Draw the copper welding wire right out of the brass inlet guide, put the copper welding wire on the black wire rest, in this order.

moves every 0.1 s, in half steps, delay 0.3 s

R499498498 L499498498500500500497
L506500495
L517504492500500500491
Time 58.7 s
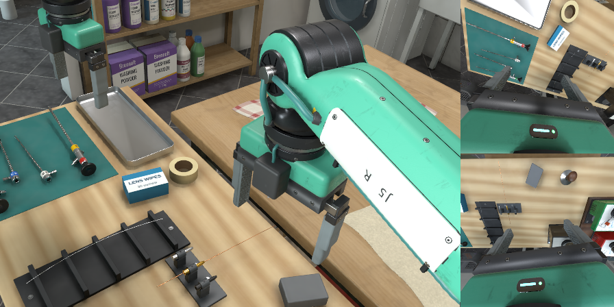C540 R520605340499600500571500430110e559564257 L444608417500600500571500430110e355566439

L540512486500502500500
L565522479500504500488
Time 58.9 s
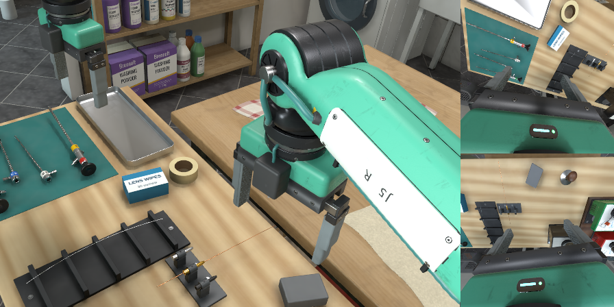C540 R520605340499600500571500430110e559564257 L445608417500600500571500430107e355566439

L586528472500506500500
L595532468500506500487e605492500
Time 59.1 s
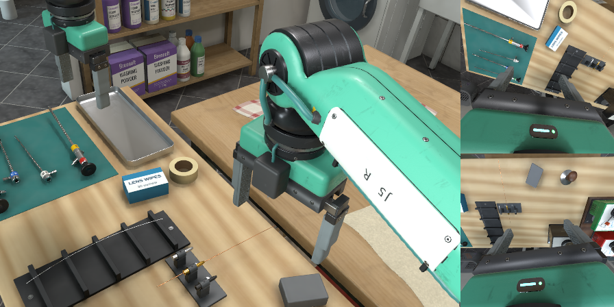C540 R520604340499600500571500430110e559564257 L448609416500600500571500430098e359565440

L599534467500506500500e612496495
L599536467500506500486e611502491
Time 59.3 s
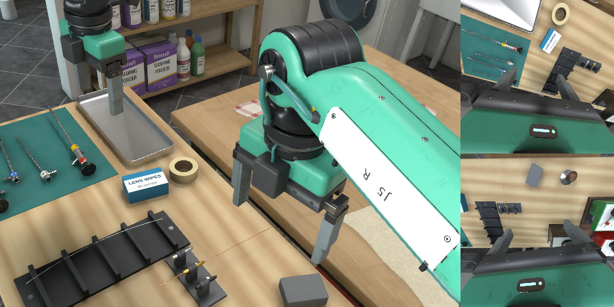C540 R520605340499600500571500430110e559564257 L457612413499600500569500428086e369565441

L599536467500506500500e610508486
L597538468500508500484e609516482
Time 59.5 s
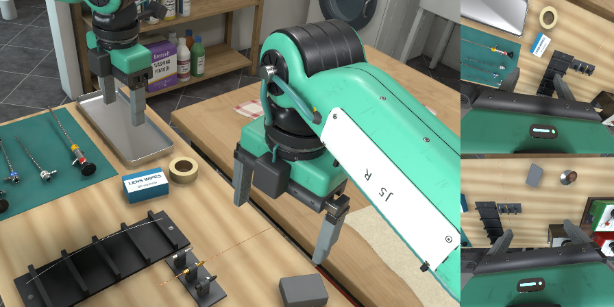C540 R520605340499600500571500430110e559564257 L468616410499600500568501427073e380564440

L599540470499508498500e605520477
L599542470499508498483e603522471
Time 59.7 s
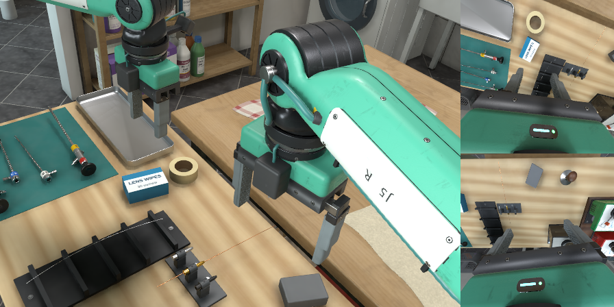C540 R520605340499600500571500430110e559564257 L479620406498600499566501425059e392565439

L597544468498508501500e603526466
L596546469498510501500e598532462
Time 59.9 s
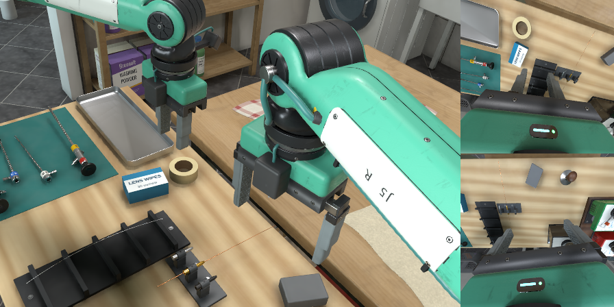C540 R520605340499600500571500430110e559564257 L489625403498600499564501423043e403566437

L594548471e593536459
L591552473500504497500e587538456
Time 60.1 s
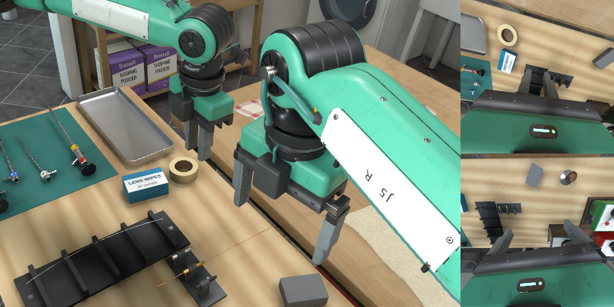C540 R520605340499600500571500430110e559563257 L500629400497600498562501421026e414569433

L587556474e582538452
L580562475
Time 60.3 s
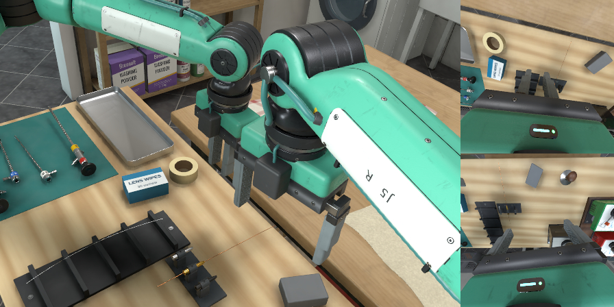C540 R521605340499600500571500430110e559564257 L510635397496600498560500420026e424572429

L566562480
L546558487
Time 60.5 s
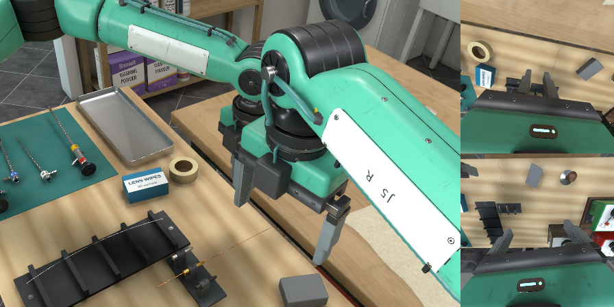C540 R521605340499600500571500430110e559564257 L519641394497600498559500419026e432576424

L525546493
L510532497
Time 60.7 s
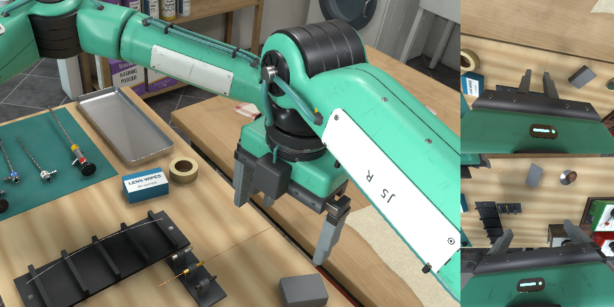C540 R521605340499600500571500430110e559563257 L527648391497600498559500419026e440581419

L503518500
L498508501
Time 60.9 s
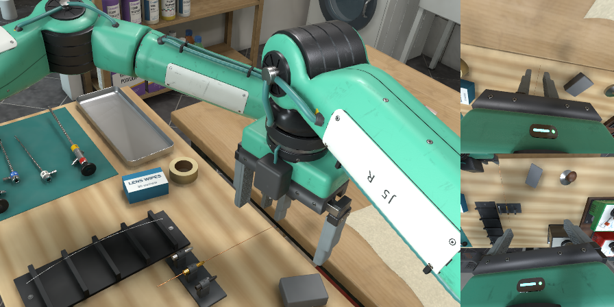C540 R521605340499600500571500430110e559563257 L530653390497600498559500419026e443585417

L498502501
hold
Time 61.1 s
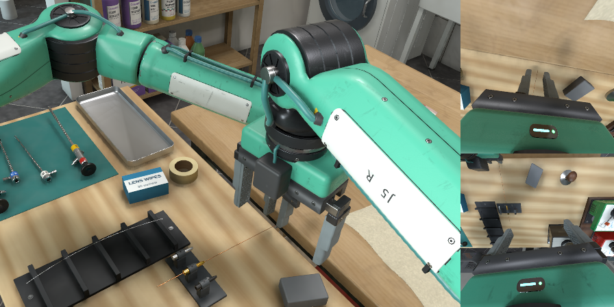C540 R520605340499600500571500430110e559563257 L531655390497600498559500419026e443586416

hold
hold
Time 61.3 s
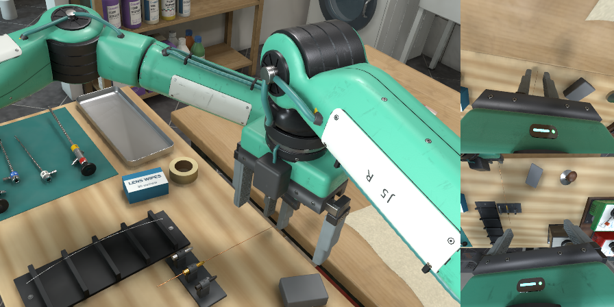C540 R521605340499600500571500430110e559563257 L531656390497600498559500419026e443586416

hold
L496498501
L494496499
L494496499
hold
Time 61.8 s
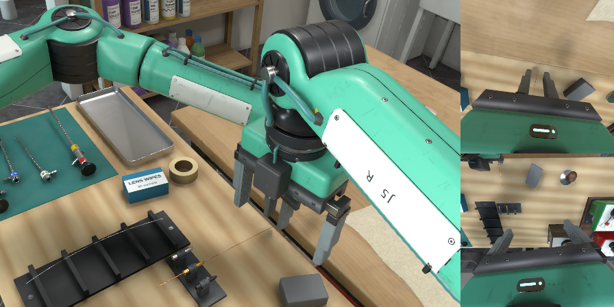C540 R521605340499600500571500430110e559563257 L531656390497600498559500419026e443586417

hold
L497498500500500500497
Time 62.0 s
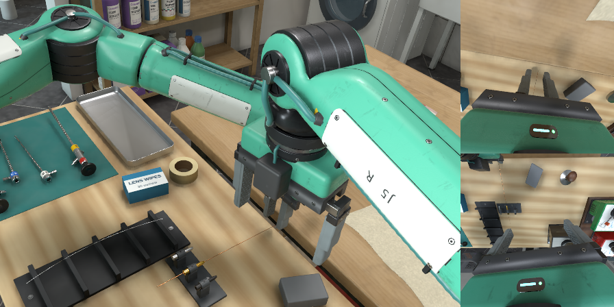C540 R521605340499600500571500430110e559563257 L531656390497600498559500419026e443586417

L497504500
L497512500
L499520498500500500497
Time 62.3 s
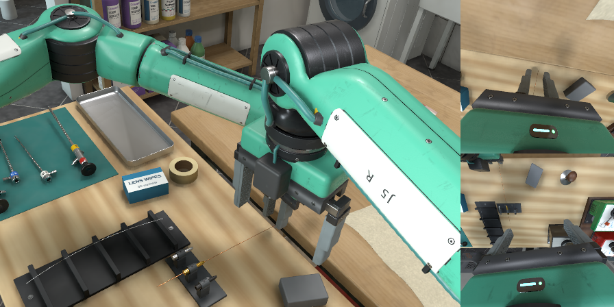C540 R521605340499600500571500430110e559563257 L531656390497600498559500419026e443586417

L499522498
L499518498500500500497e508510494
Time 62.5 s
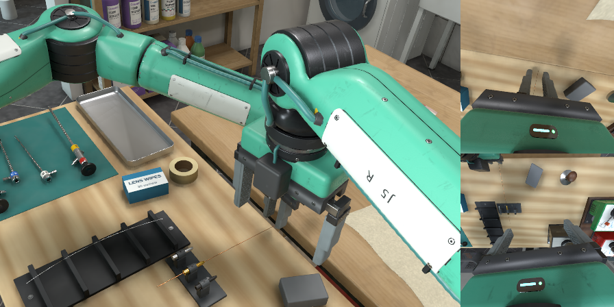C540 R521605340499600500571500430110e559563257 L531656390497600498559500419023e443587417

L497510500e506504495
L497502500500500500497
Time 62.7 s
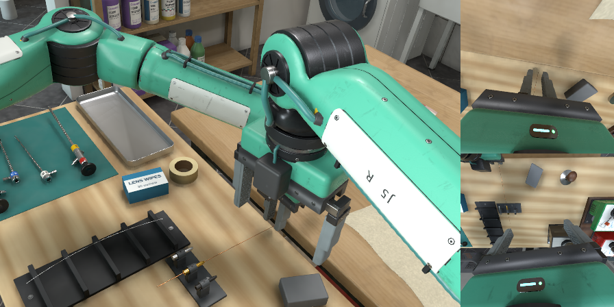C540 R521605340499600500571500430110e559563257 L531659390497600498559500419020e444589416

L497498500
L497496500500500500497
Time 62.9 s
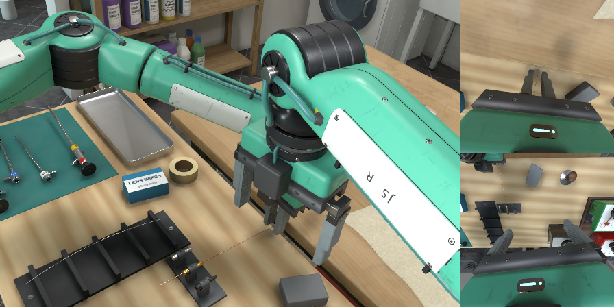C540 R521605340499600500571500430110e559563257 L531661390497600498559500419017e444589416

hold
L497498500500500500497
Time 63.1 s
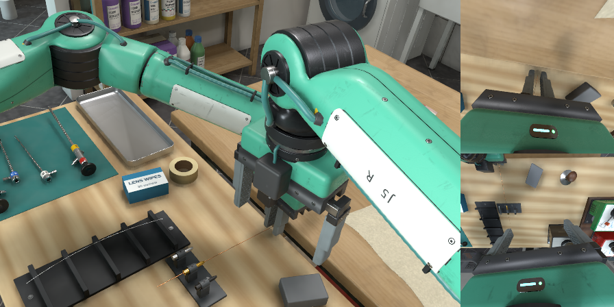C540 R521605340499600500571500430110e559563257 L531661390497600498559500419014e444589416

hold
L497498500500500500497
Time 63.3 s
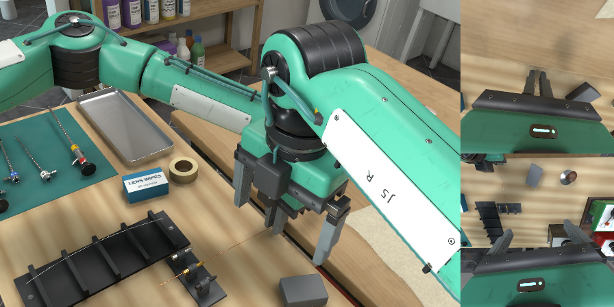C540 R521605340499600500571500430110e559563257 L531661390497600498559500419011e444589416

hold
L497496500
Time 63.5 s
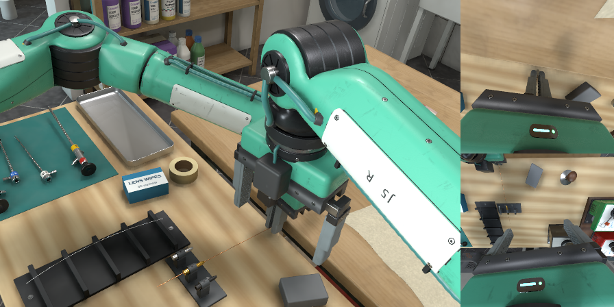C540 R521605340499600500571500430110e559563257 L531661390497600498559500419006e444589416

L498488501502500496500
L503480503503500495500
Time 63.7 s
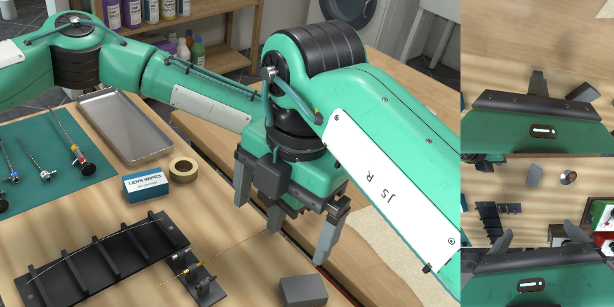C540 R521605340499600500571500430110e559563257 L531661390497600498559500419000e444589416

L509472508503500495500
L518470513503500495500
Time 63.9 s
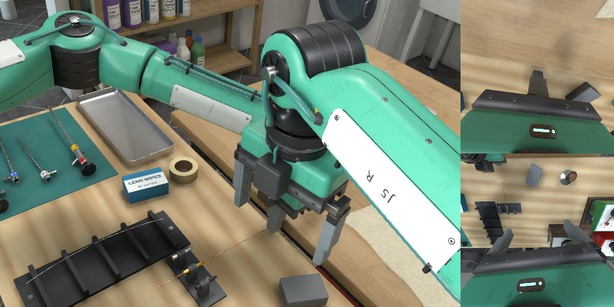C540 R521605340499600500571500430110e559563257 L531661390497600498559500419000e444588416

L530478525
L543488535
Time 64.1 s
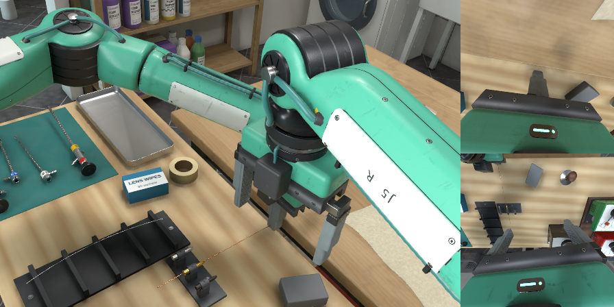C540 R520605340499600500571500430110e559563257 L532658391499600499559500419000e444587416

L554494541502500499500
L561496544e547518444
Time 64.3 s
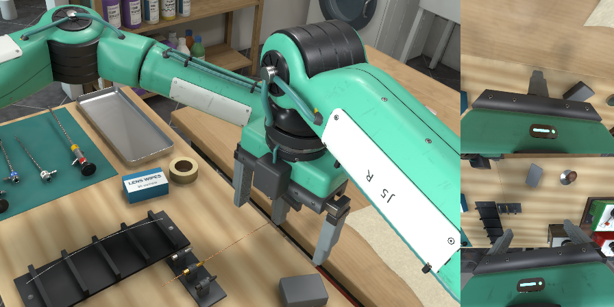C540 R520605340499600500571500430110e559563257 L534655392501600501559500419000e445586415

L554496539e546518440
L543496532e542516441
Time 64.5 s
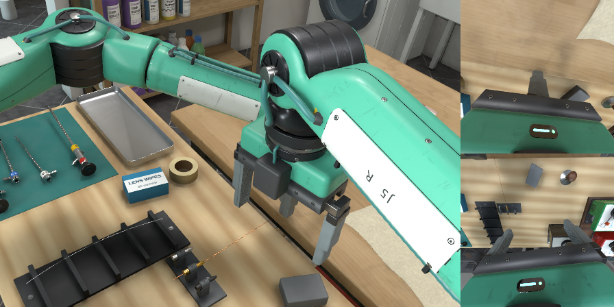C540 R521605340499600500571500430110e559563257 L540655397501600500559500419000e449588411

L526496523e531514455
L512498511
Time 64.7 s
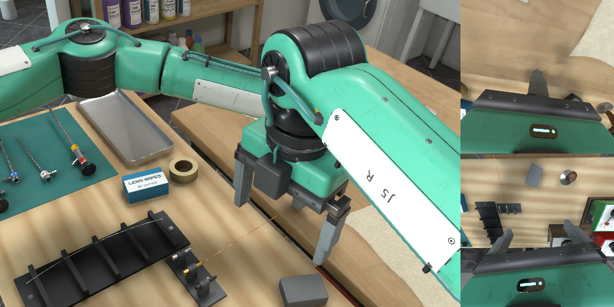C540 R521605340499600500571500430110e559563257 L546655401501600501559500419000e454589405

hold
L498496501
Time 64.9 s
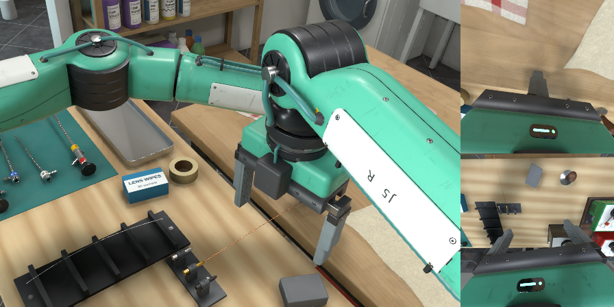C540 R521604340499600500571500430110e559563257 L551654404501600501559500419000e457590400

L496498501502500499500
hold
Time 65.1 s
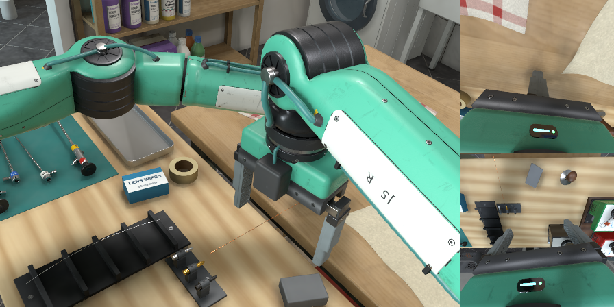C540 R521605340499600500571500430110e559564257 L552654405501600501559500419000e458591399

hold
L488492504
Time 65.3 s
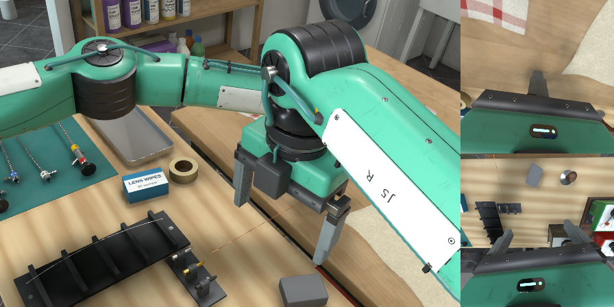C540 R520605340499600500571500430110e559563257 L552654405501600501559500419000e458591399

L475484507
L452478508499500498500
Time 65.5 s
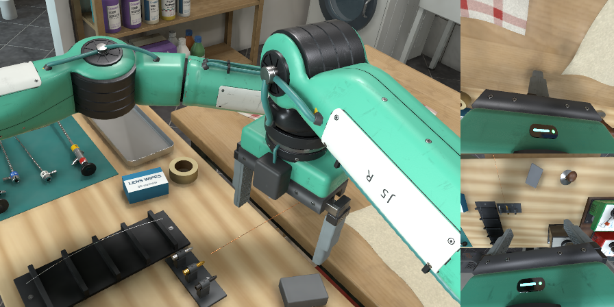C540 R521605340499600500571500430110e559564257 L552654405501600502559500419000e457591400

L430478502
L412486489
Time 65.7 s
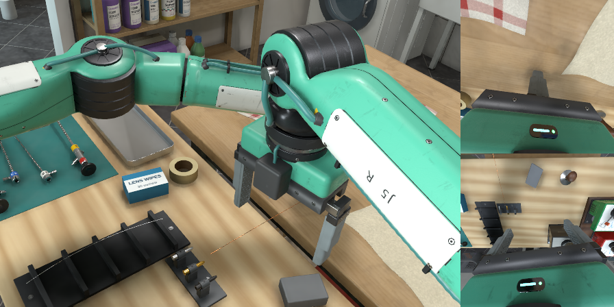C540 R521605340499600500571500430110e559564257 L551654406501600502559501419000e455589403

L402494474e422474573
L396500466e428478563
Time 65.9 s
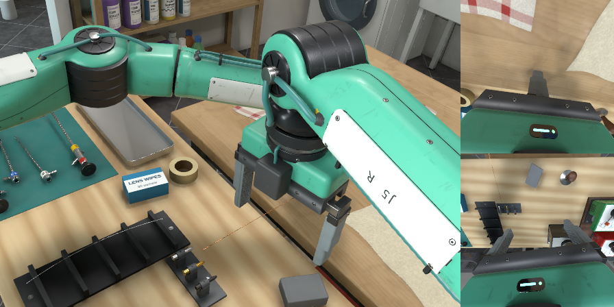C540 R521605340499600500571500430110e559564257 L545652406502600502559500419000e448587411

L394502464e429480555
L394504464
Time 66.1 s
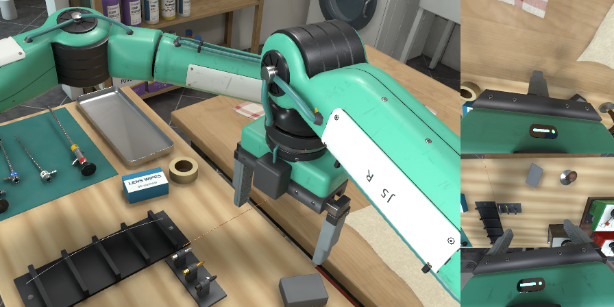C540 R520605340499600500571500430110e559564257 L536651405502600502559500419000e440584419

L394504464
L394504464
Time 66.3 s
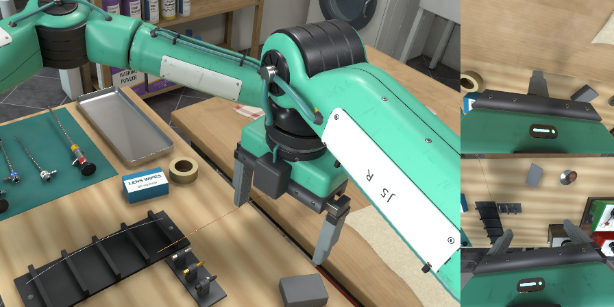C540 R521605340499600500571500430110e559563257 L525651401503600502559500419000e432581425

L396504463e437488533
L406506465e444490527
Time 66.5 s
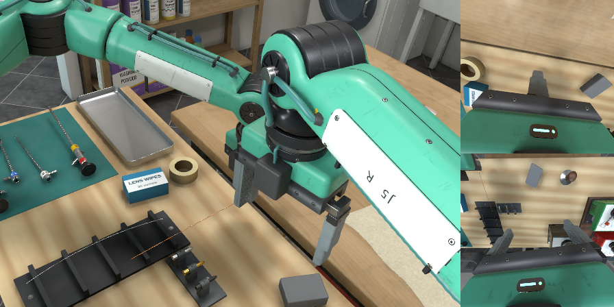C540 R521605340499600500571500430110e559564257 L514651398503600502559500419000e425580430

L419510470e455496521
L440516476
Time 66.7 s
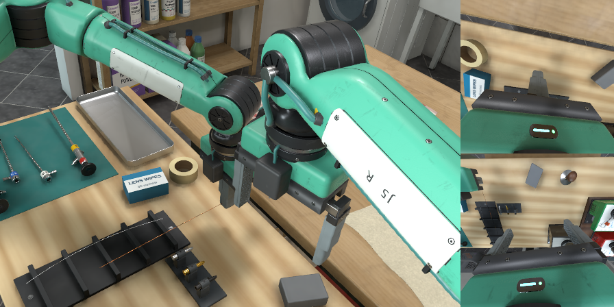C540 R520605340499600500571500430110e559564257 L504652394503600502559500419000e418578434

L459522481
L477530488
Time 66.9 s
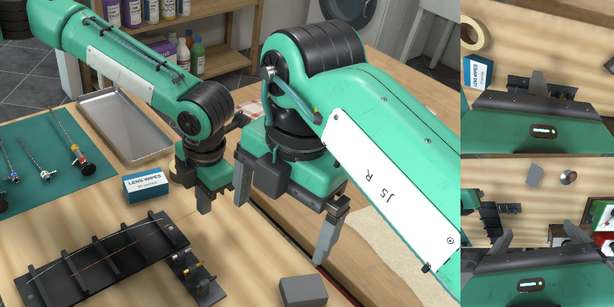C540 R520605340499600500571500430110e559564257 L494653390503600502559500419000e413578436

L485532491
L492522496
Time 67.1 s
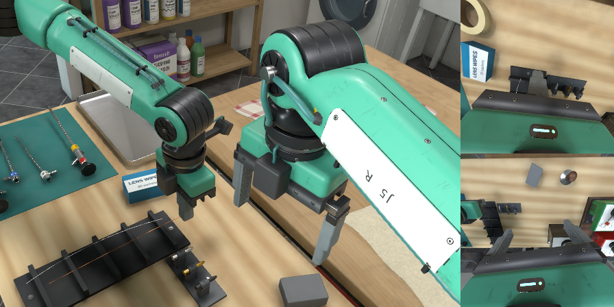C540 R520605340499600500571500430110e559564257 L489655388502600502559500419000e411578437

L496512498
hold
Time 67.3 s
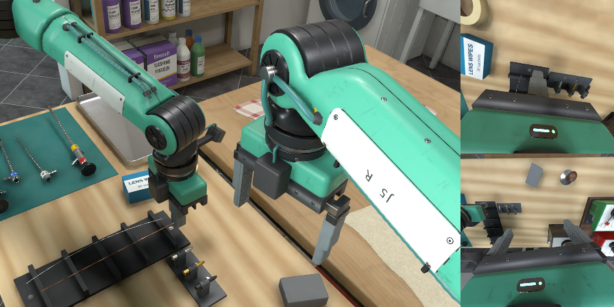C540 R520605340499600500571500430110e559564257 L487658387502600501559500419000e411580437

hold
hold
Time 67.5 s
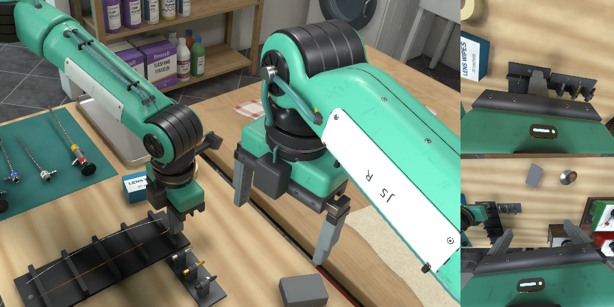C540 R521605340499600500571500430110e559564257 L486661387502600501559500419000e411581437

hold
L499498498499500498506
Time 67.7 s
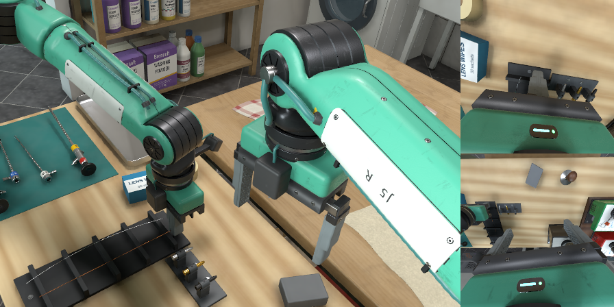C540 R520605340499600500571500430110e559564257 L486661387502600501559500419000e411581437

hold
L497498500
hold
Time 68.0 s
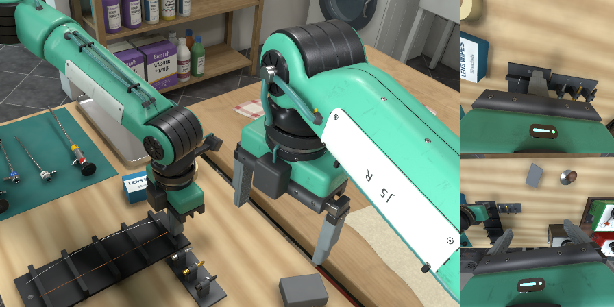C540 R520605340499600500571500430110e559564257 L486661387502600501559500419002e411581437

L497498500500500500512
hold
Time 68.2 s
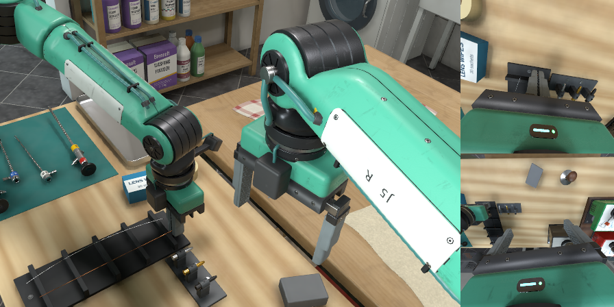C540 R520605340499600500571500430110e559564257 L486661387502600501559499419002e411582437

L499496498
L499488498
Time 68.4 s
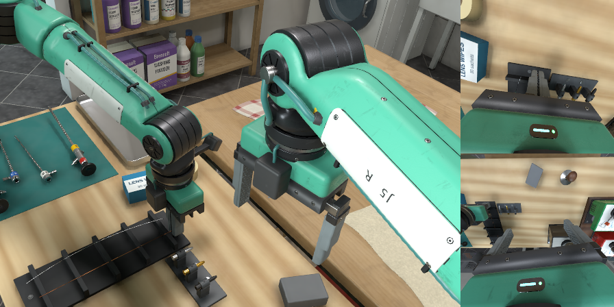C540 R520605340499600500571500430110e559564257 L486661387502600501559499419014e410582437

L499474498502500499505
L498452501
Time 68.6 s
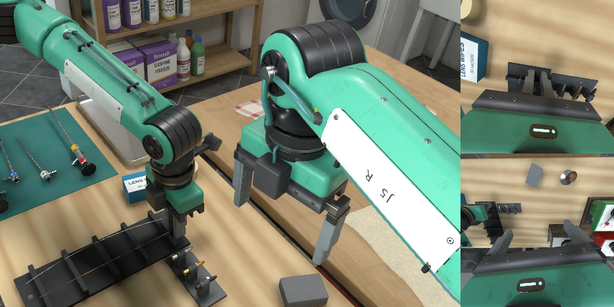C540 R520605340499600500571500430110e559564257 L486661387502600501559499419014e410582437

L500430503500500500531e492460496
L505412506
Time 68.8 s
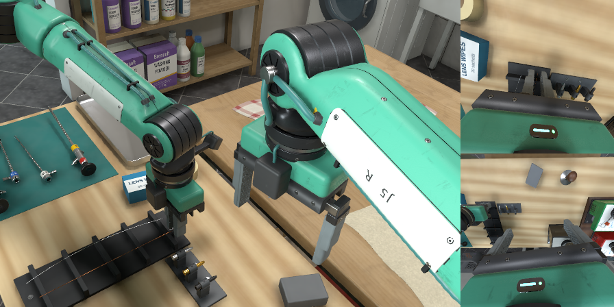C540 R520605340499600500571500430110e559564257 L486658387503600501559499419019e410580437

L511404507500500500533
L509410508
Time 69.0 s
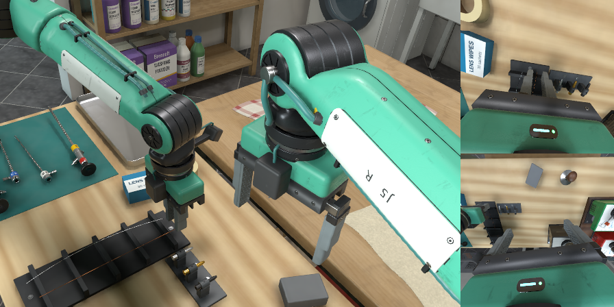C540 R520605340499600500571500430110e559564257 L487652387503600501559499419040e409576437

L508420507500500500509
L504442505
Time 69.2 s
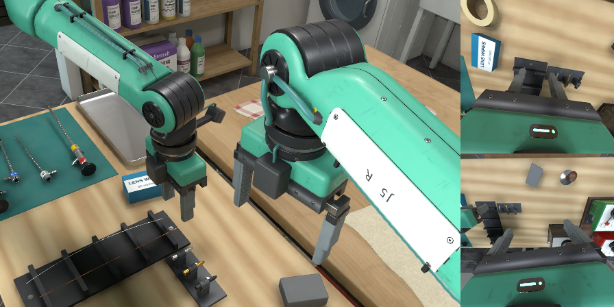C540 R520605340499600500571500430110e559564257 L488642388503600501559499419071e408571436

L503464503
L501482502
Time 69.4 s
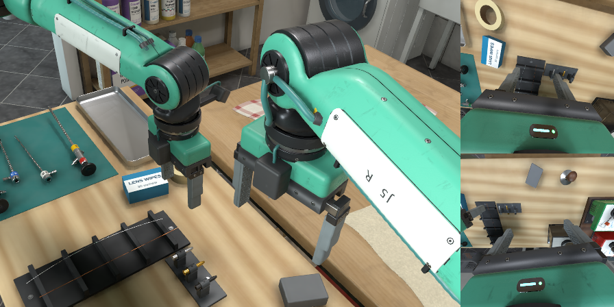C540 R520605340499600500571500430110e559564257 L489633389503600501559499419080e407568436

Le505494496
hold
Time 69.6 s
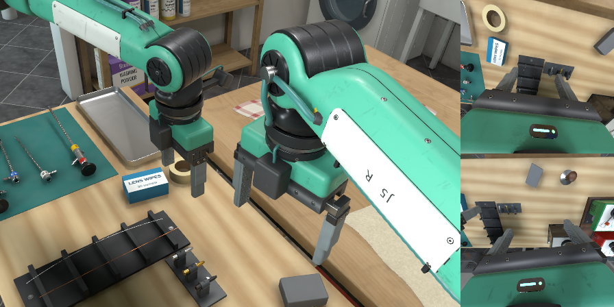C540 R520605340499600500571500430110e559564257 L489629389503600501559499419080e407566435

hold
hold
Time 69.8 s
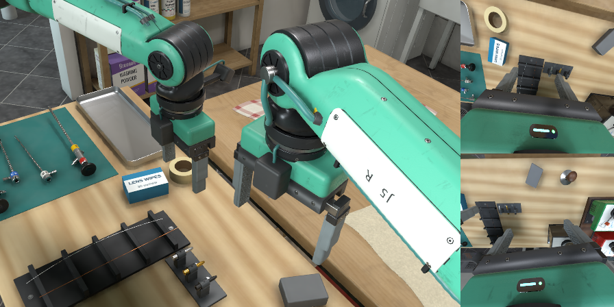C540 R520605340499600500571500430110e559564257 L489628389503600501559499419080e407566435

hold
L499500498
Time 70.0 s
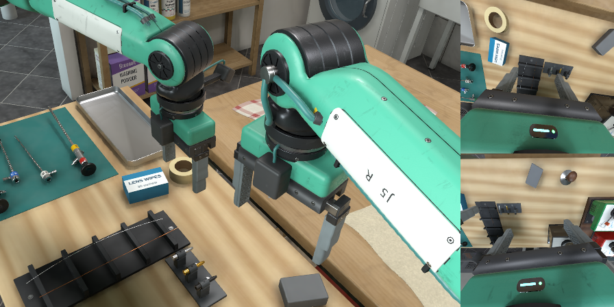C540 R520605340499600500571500430110e559563257 L489628389503600501559499419080e407565435

hold
hold
L497500500
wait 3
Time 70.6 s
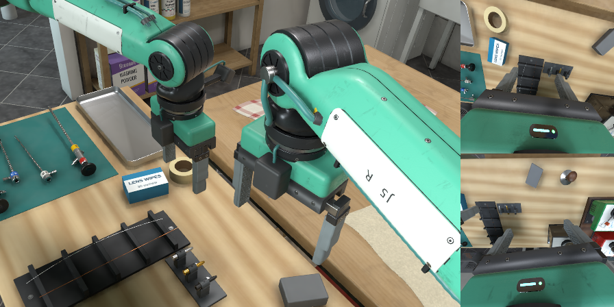C540 R520605340499600500571500430110e559563257 L489629389503600501559499419080e407565435

hold
hold
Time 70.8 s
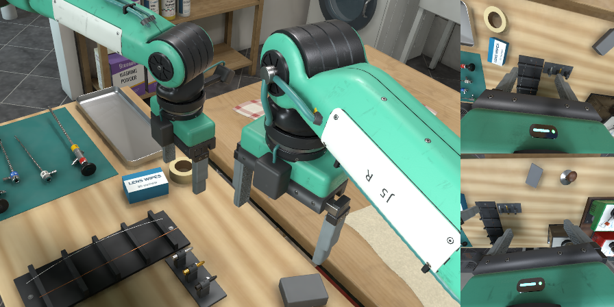C540 R520605340499600500571500430110e559563257 L489629389503600501559499419080e407565435

hold
hold
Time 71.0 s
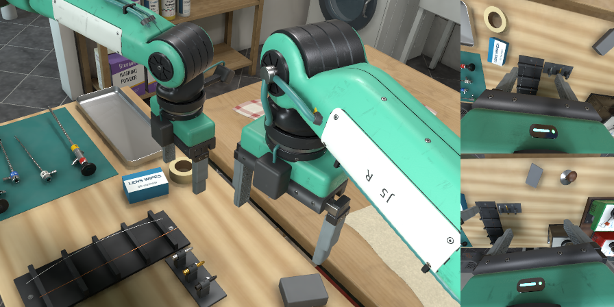C540 R520605340499600500571500430110e559563257 L489629389503600501559499419080e407565435

hold
hold
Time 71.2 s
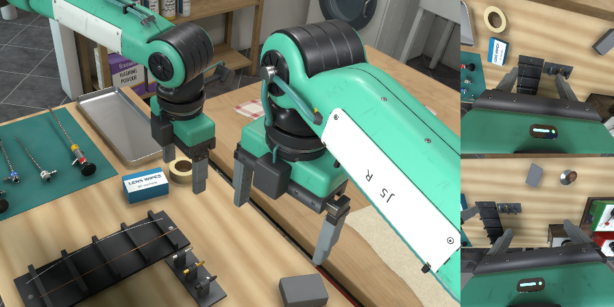C540 R520605340499600500571500430110e559563257 L489629389503600501559499419080e407565435

hold
hold
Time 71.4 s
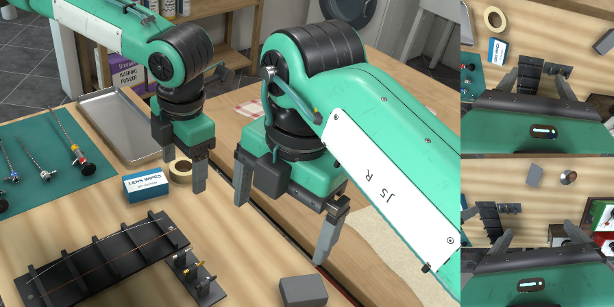C540 R520605340499600500571500430110e559563257 L489629389503600501559499419080e407565435

done
